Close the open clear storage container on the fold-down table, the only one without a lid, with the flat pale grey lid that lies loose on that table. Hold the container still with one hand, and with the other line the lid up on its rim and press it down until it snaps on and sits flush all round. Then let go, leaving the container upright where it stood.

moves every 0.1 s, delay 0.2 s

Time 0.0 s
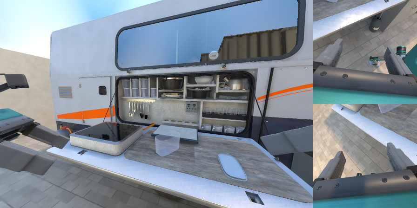C508 R554527299441556558579526555094e622560253 L445535304569564533548493413094e380552241

hold
R495501506498501499500 L505503506500498499500
R487504515494502498500 L513508515499496498500
R478507525490504497500 L521514525498493497500
R472509534488506496500 L527517532499490496500
R469510538488507496500 L530519536501489496500
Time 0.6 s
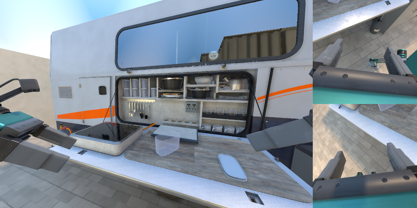C508 R551528302442559557580527553094e622556256 L447537307569563535551492414094e381553243

R469510540489508496500 L531519537502488497500
R471511542490509495500 L531519537503487498500
R472512543491509495500 L531519537504487499500
R473512543492510495500e463493557 L530520538506487499500
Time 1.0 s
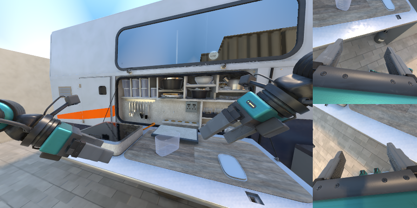C508 R536533321454574549588530537094e619540280 L462546324564559548566489425094e388556251

R475513544493511494500 L530521538507487499500
R476513545495512494500 L529522537509488498500
R477514546497513494500 L527523537510489498500
R479514546499515494500 L526524536511491497500
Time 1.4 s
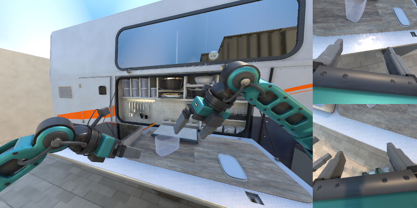C508 R525539340467583545594527520094e603537306 L476555341554553565579494439094e397560260

R481514547500516494500 L525526536513492496500
R483515546500517494500 L522527535514493494500
R484515545502518494500e464497518 L519526532514495493500
R486514541503518494500e468490513 L514522525511497494500
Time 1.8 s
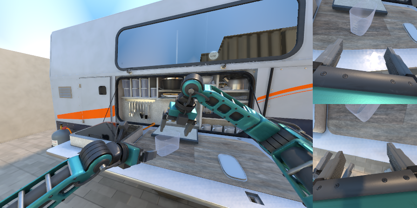C508 R515545360485587548598518497094e586537320 L487566357547538580586500449094e410570266

R488512537504518494500e470488510 L510517516508498496500
R490510534504518495500e469492509 L505510509505499497500
R490509531504518495500
R491508528505518494500
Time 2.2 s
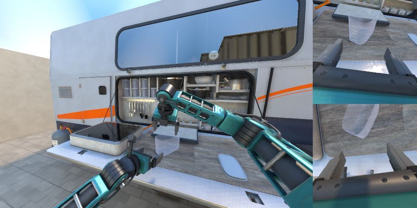C508 R509551376504586551596511474094e571534326 L493574366546523586588500453094e421581265

R491508524505518494500
R491507522504518495500
R491506520503517495500
R491505517503517494500
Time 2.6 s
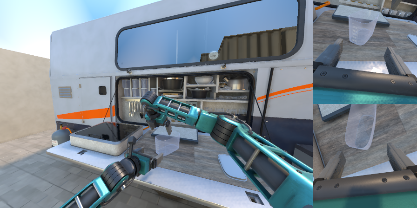C508 R504556389528581551584505446094e554532330 L493575367546521586588500453094e422582265

R491503513503516494500
R492501509503513495500
R495500506502509497500
R498500503501505499500
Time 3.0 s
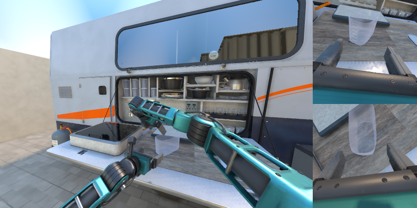C508 R500559396547576545569500427094e534532329 L493575367546521586588500453094e422582265

hold
R500499501
hold
hold
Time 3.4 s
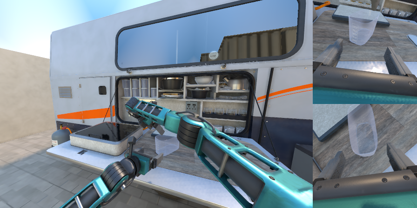C508 R499559397551575542564500423094e526531327 L493575367546521586588500453094e422582265

R502505502
R506514506
R508521508
R508523508500501499500
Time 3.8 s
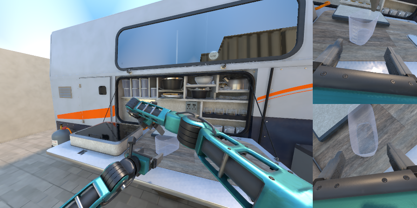C508 R499561398551575543564500423094e526531327 L493575367546521586588500453094e422582265

R508523509
R509522509
R512517511
R514511512
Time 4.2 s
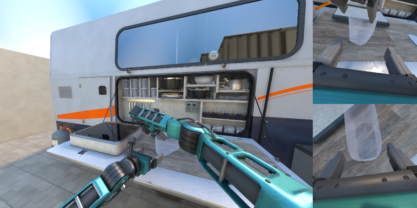C508 R503571402552574542563500423094e527536328 L493575367546521586588500453094e422582265

R516505513
R517503513
R517502514
R516502514
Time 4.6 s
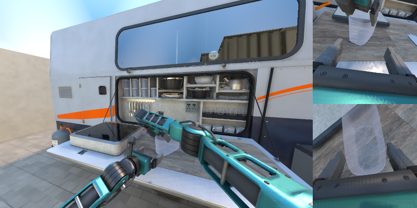C508 R508575406552574542563499423094e529539328 L493575367546521586588500453094e422582265

R514501512
R513501511501500500500
R510501508
hold
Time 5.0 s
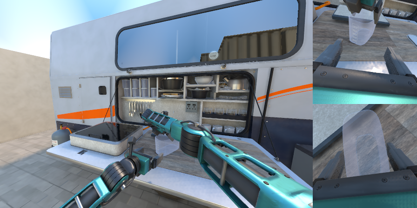C508 R516576413552574542563500423094e528539328 L493575367546521586588500453094e422582265

hold
R500500500500500500495
R500500500
hold
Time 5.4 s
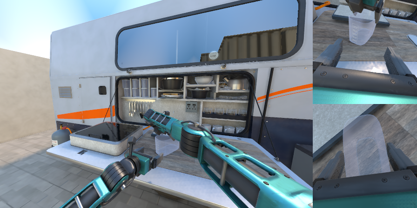C508 R518576414552574543563500423094e528539328 L493575367546521586588500453094e422582265

hold
R500500500500500500495
hold
R500500500500500500495
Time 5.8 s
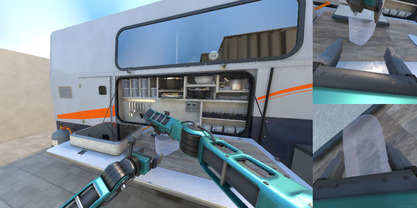C508 R518576414552574543563500423089e528539328 L493575367546521586588500453094e422582265

hold
R500500500500500500505
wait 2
R498498497500497500500
R496497493500494500500
R494498488500491500500
R491500484499488500500
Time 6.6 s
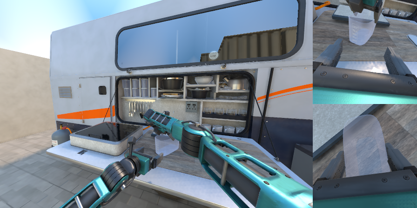C508 R518576414552574543564500423088e531539329 L493575367546521586588500453094e422582265

R489501481499486500500
R489500481500486500500
R490500481500486500500
R490501483499487500500
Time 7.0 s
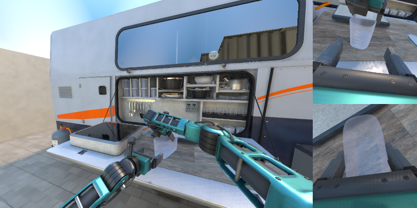C508 R515575408544574551575500434088e546540331 L493575367546521586588500453094e422582265

R493502488499491500500
R496503493500495500500
hold
hold
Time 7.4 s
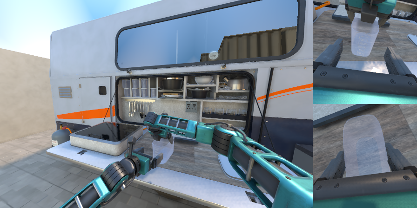C508 R510575400533574559588500452088e555540330 L493575367546521586588500453094e422582265

R500501500499500500500
hold
R500501500500500500510
hold
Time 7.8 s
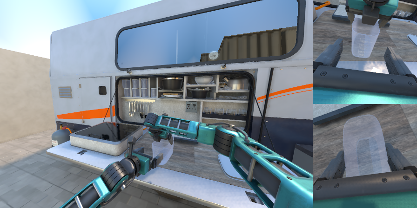C508 R510576399531574560588500453088e556541330 L493575367546521586588500453094e422582265

hold
R500501501
R500498501
R500487500
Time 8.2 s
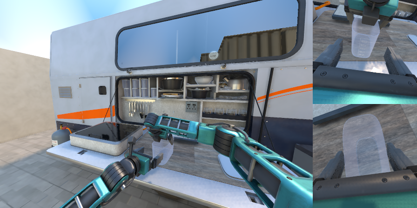C508 R510576399531574560588500453094e556541330 L493575367546521586588500453094e422582265

R501476500499500500500
R509473501498499500500
R520476502497498501500
R535488504495498501500
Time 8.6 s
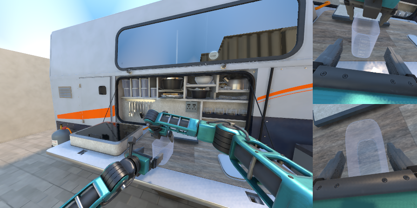C508 R510571399532574559588500453094e556538330 L493575367546521586588500453094e422582265

R544499505493497501500
R548504506493497501500
R549506505493498501500
R549508503494498500500
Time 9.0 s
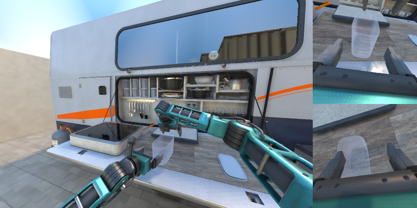C508 R524565401528579555590498457094e566536328 L493575367546521586588500453094e422582265

R548510502494498500500
R548513501495498501500
R547515499495498501500
R547516497496498501500
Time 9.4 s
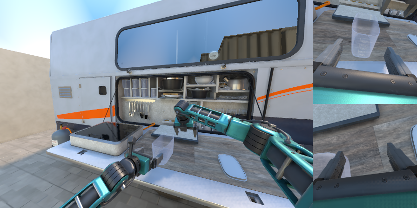C508 R546568403526584547592494460094e580538323 L493575367546521586588500453094e422582265

R546516496497498502500
R546515494497498502500
R546515492498498502500
R546515490499498503500
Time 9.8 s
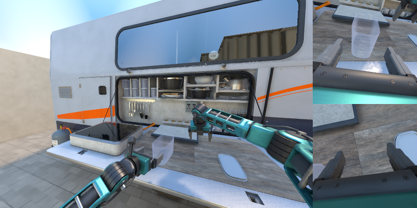C508 R567575402522588543593494464094e592541316 L493575367546521586588500453094e422582265

R545514488499498503500
R541512488499498503500
R537510489500498502500
R528508491501498502500
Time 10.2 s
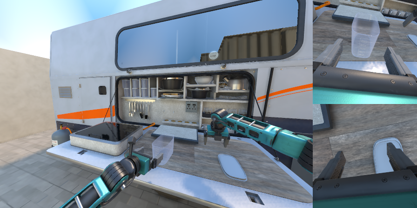C508 R588582397518589541594497467094e603543306 L493575367546521586588500453094e422582265

R518505494
R508503497
R502501499
hold
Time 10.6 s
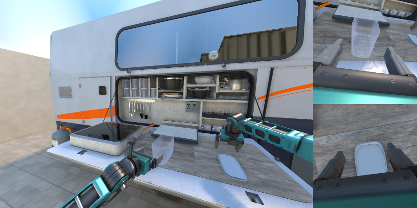C508 R600585393514590542595500470094e609543299 L493575367546521586588500453094e422582265

hold
R502511503500501500500 L505509509
R503521506 L509519517
R503523505 L512524522
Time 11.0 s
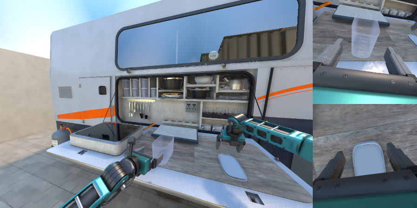C508 R601586393514590542595500469094e610543298 L493576368546521586588500453094e422582265

R501517502500501500500 L512524523
R500513499 L511517521
R500512498 L510511519
R500508498 L510506518
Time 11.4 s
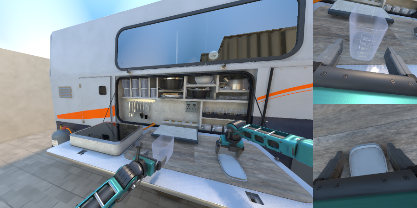C508 R602595395514590542595500468094e609544300 L498586378546521586588500453094e431581269

R500503499 L509502517
L509501516
L507501514
L504500508
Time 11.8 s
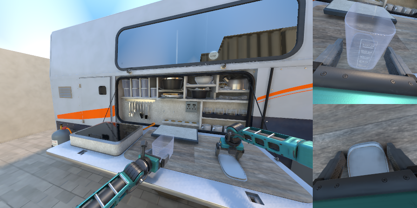C508 R602598394514590542595500468094e609544299 L503588386546521586588500453094e440575274

hold
hold
R500500500500500501495 L500500500500500500495
hold
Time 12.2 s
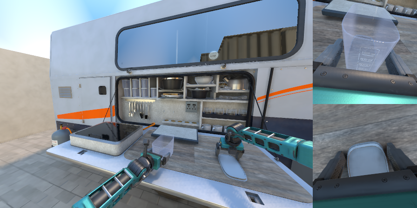C508 R602598394514590542595500468094e609544299 L504588389546521586588500453094e445569276

hold
R500501500500500499495 L500500500500500500495
hold
L500500500500500500495
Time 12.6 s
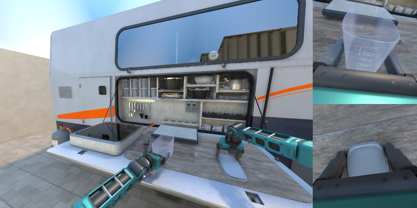C508 R602598394514590542595500468090e609544299 L504588389546521586588500453086e445569276

R500501500499500500505
hold
L500500500500500500495
hold
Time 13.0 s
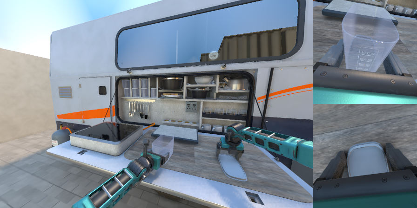C508 R602598394514590541595500468090e609544299 L504588389546521586588500453084e445569276

hold
R499489500500500500504
R496477501
R489472505498501500500
R480471509496503499500
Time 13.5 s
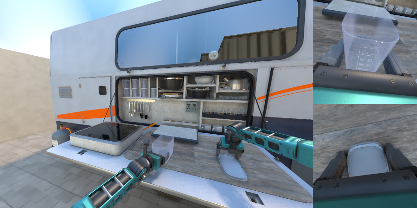C508 R602596394514590541595500468089e609544299 L504588388546521586588500453083e445569276

R472469511496504498500e479492524 Le500500500
R467468510496504499500
R464467508497504499500
R461471506498503499500
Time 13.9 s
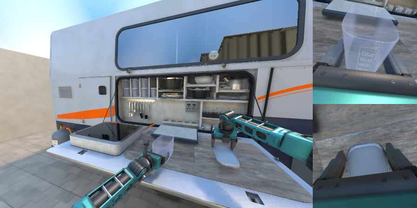C508 R593583397517592537593497464089e603542306 L504588388546521586588500453083e445569276

R457475505500502499500
R454480504500502499500
R452487502501501499500
R451493501502501500500
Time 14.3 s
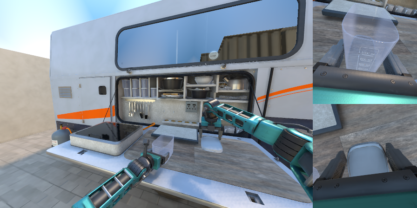C508 R576570400519592533592495460089e592538316 L504588389546521586588500453083e445569276

R451496500502501500500
R450497500502501500500
R449498500502501500500
R450498500503502501500
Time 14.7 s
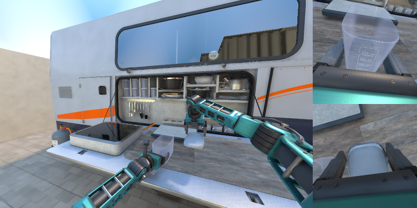C508 R554565401521591535591495458089e581536322 L504588389546521586588500453083e445569276

R452499501503502502500
R456500501502502502500
R466501502501502501500
R477501502501502501500
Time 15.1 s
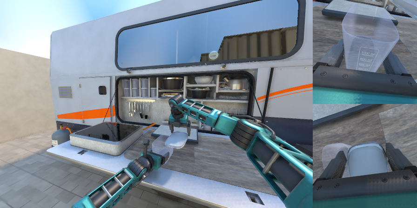C508 R534565401521590538590498456089e568535328 L504588388546521586588500453083e445569276

R489500501
hold
hold
hold
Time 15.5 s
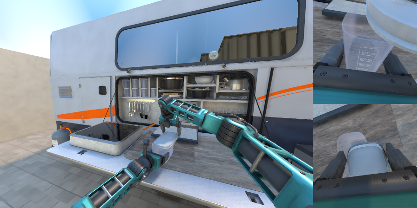C508 R521565401521590538588500453089e559534329 L504588388546521586588500453083e445569276

hold
R498503511
R495506521
R492508525
R493508525
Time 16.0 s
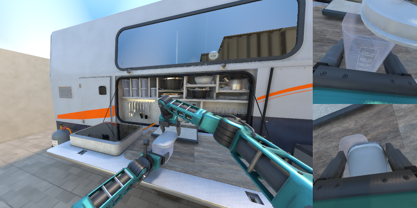C508 R520566405520590538588500453089e557534330 L504588389546521586588500453083e445569276

R496508517
R498508509
R499507504
R499505501
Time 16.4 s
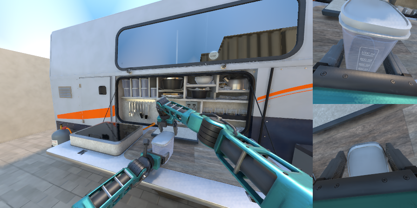C508 R518570413520590538588500453089e544534330 L504588388546521586588500453083e445569276

R500503500
R501502500500500500510
hold
R500501500
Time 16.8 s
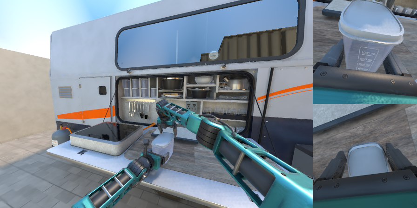C508 R518572414520590538588500453089e543535330 L504588389546521586588500453083e445569276

hold
R500499500 L500500500500500500505
R500495500
R499491499500500500462
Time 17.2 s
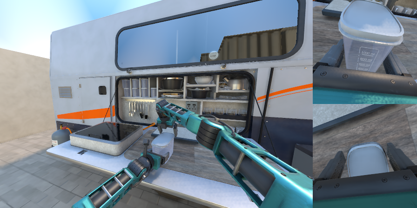C508 R518572414520590538588500453094e543535330 L504588389546521586588500453083e445569276

R498490496
R496492493
R493496487
R490499481499500501500
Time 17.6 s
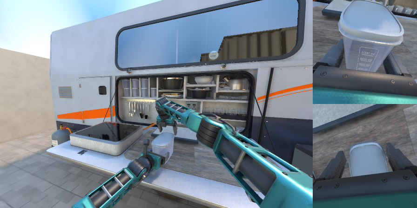C508 R517568413520590538588500453086e543534330 L504588389546521586588500453083e445569276

R488501477498500501500
R487502476498500501500
R491505483
R496508491499500500500
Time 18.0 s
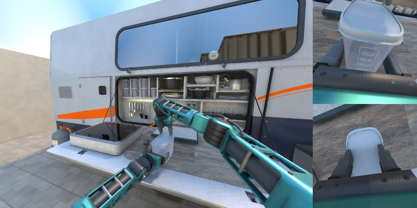C508 R513568406520591538588500453056e549534330 L504588389546521586588500453083e445569276

R498508496
R499506499
R500504501
hold
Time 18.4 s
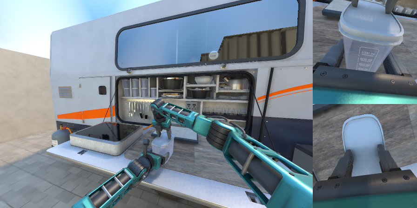C508 R510570400519591537588500453056e551536330 L504588389546521586588500453083e445569276

hold
R501507501
R501510502
R501514503
R502517503
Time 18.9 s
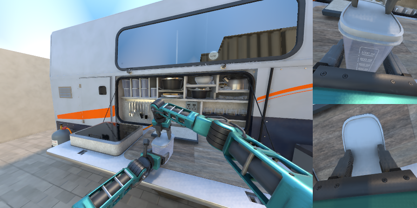C508 R510570401519591537588500453056e552536331 L504588389546521586588500453083e445569276

R502519504
R502522504
R502523505
R503524505
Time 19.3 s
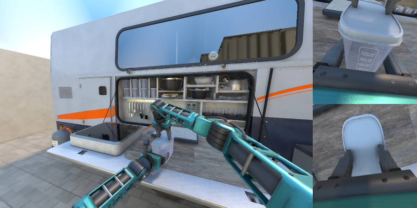C507 R510571401519591537588501453056e551537331 L504588389546521586588500453083e445568277

R503525505
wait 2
R502519504 L500500501501500500510
R502512503
R501505502
R500498500500501500538 L500501499
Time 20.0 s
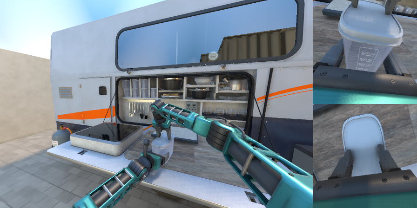C507 R510571401519591537588500453056e551537331 L504588389546521586588500453084e445569277

R496494493503500499500 L495502490
R492490485506500497500 L488500478
R490490481507500496500 L481497467e463531479
R489493480506500497500 L479493461e460528476
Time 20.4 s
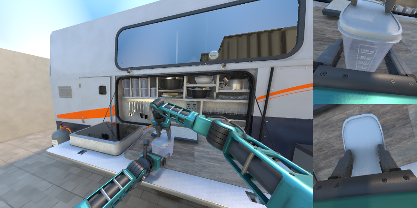C508 R509569399520590538588500453060e552536330 L503588386546521586588500453094e443573274

R489497479504500498500e502496500 L480487462
R489500479 L483482466
R490504482 L488484475
R493507486 L492490484
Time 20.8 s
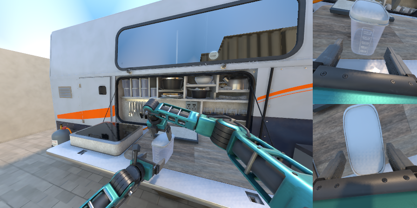C508 R505566390524585546588500453094e555535330 L494585371545521587589501454094e427586264

R496509493 L497496492
R499510498
R500511501
R501510501
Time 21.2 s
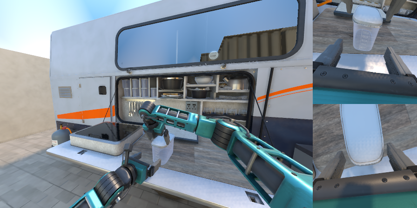C508 R502569384524585546588500453094e555536330 L490579363545521587589501453094e420587260

R501507501 L500500500
hold
hold
R500500500500500500489 L500500500
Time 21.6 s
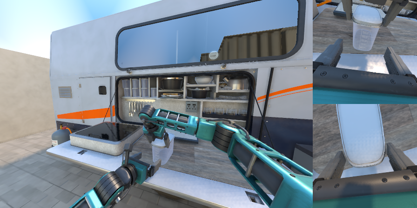C508 R502573384524586546588500453094e555538330 L490580363546521587588500453094e420587260

hold
hold
hold
hold
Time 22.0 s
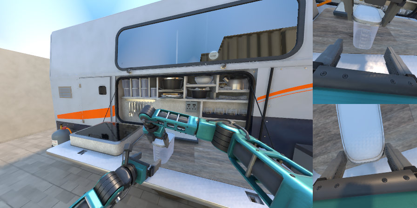C508 R502573384524585546588500453087e555538330 L490579363546521587588501453094e420587260

hold
hold
hold
R499500500500500500511
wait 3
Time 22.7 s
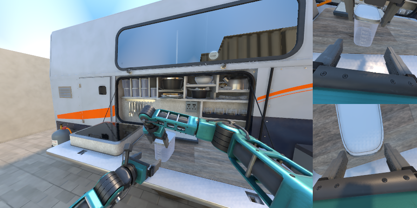C508 R502573384524586546588500453083e555538330 L490579363546521587588501453094e420587260

hold
hold
R501503500
R501508500
R501510502
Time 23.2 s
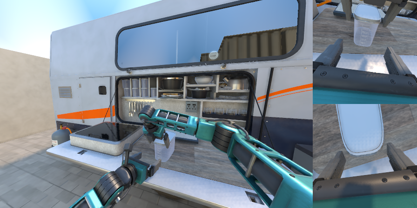C508 R502573384524586546588500453094e555538330 L490579363546521587588500453094e420587260

R503507506
R504504508
R504502507
R502500505
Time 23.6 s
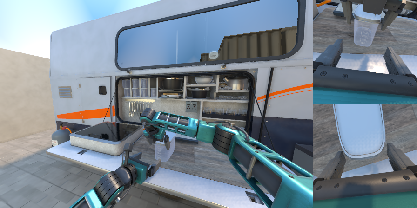C508 R502576386524586546588500453094e556539330 L490579363546521587588500453094e420587260

hold
hold
R500500500500500500491
hold
hold
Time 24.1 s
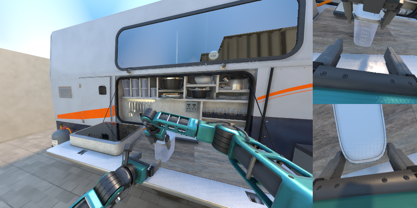C508 R503576388524586546588500453094e556539330 L490579363546521587588501453094e420587260

hold
R500500500500500500495
hold
hold
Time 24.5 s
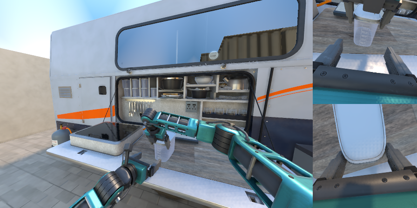C508 R503576388524586546588500453088e556539330 L490579363546521587588501453094e420587260

R500498503500502500500
R500496507500505500500
R499496512500510500500
R499498516500513500500
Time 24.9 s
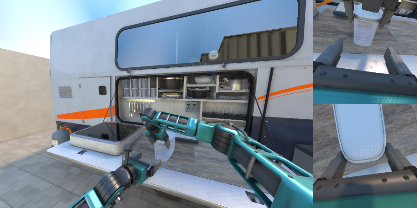C508 R503576389525586545587500451088e555539330 L490579363546521587588501453094e420587260

R499499518500514500500
R500499518501515500500
R499499517501514500500
R499500516501512500500
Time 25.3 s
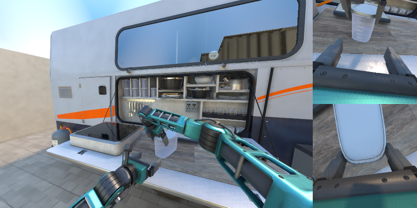C508 R503575396534586538576500435088e544538330 L490579363546521587588501453094e420587260

R500502511501509500500
R500503505501505499500
R501503502
hold
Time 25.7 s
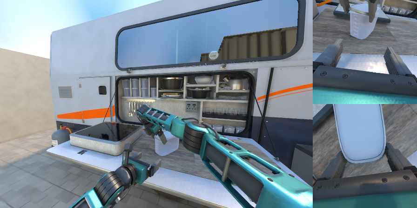C508 R503576401539586533564500424088e530537328 L490580363546521587588500453094e420587260

R500500500
hold
R500500500500500501510
hold
hold
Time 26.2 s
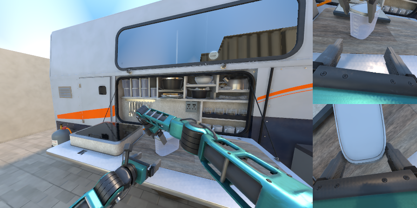C508 R503576402540585533563500423088e529537328 L490579363546521587588500453094e420587260

hold
R499499499
R495491496
R490483492
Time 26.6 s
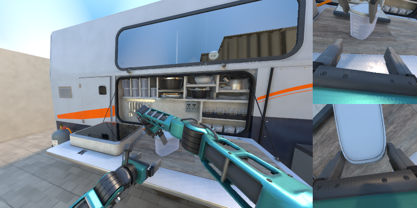C508 R503576402540586533563500423094e529537328 L490579363546521587588501453094e420587260

R490476486
R494472482
R500469478
R504467474
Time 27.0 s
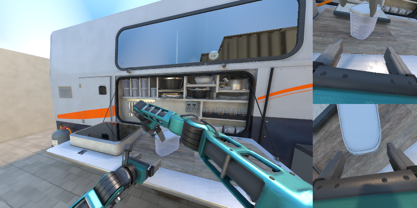C508 R499568397540586533563501423094e529534328 L490579363546521587588500453094e420587260

R507469474e522478500
R507473476e518474498
R505479482e513478496
R503487489e506485497
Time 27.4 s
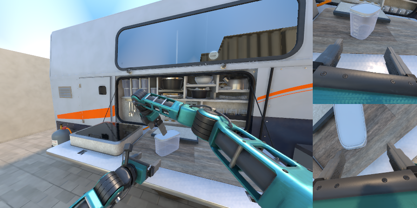C508 R501556387539586534564501423094e538526328 L490579363546521587588500453094e420587260

R502494494e502492499
hold
R500500500
R500500501499500500500
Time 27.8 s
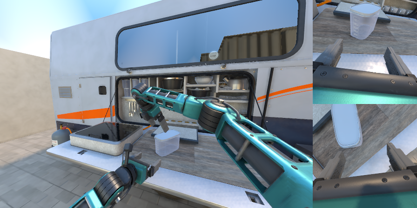C508 R502549381540586533563501423094e542520327 L490580363546521587588501453094e420587260

hold
hold
hold
hold
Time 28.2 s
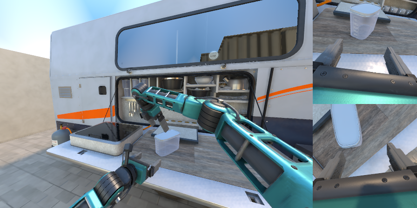C508 R502549382540586532563500423094e542520327 L490580363546521587588500453094e420587260

hold
hold
hold
hold
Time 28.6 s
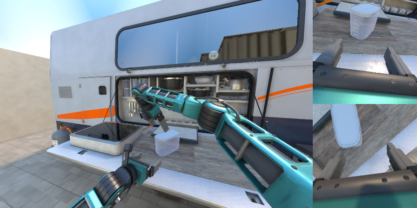C508 R502549382540586532563500423094e542520327 L490580363546521587588500453094e420587260

hold
hold
hold
hold
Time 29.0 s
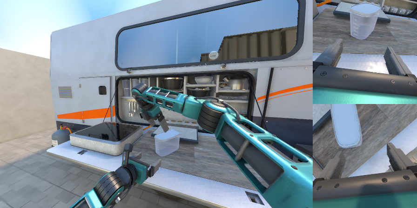C508 R502549382540586532563500423094e542520327 L490580363546521587588500453094e420587260

done
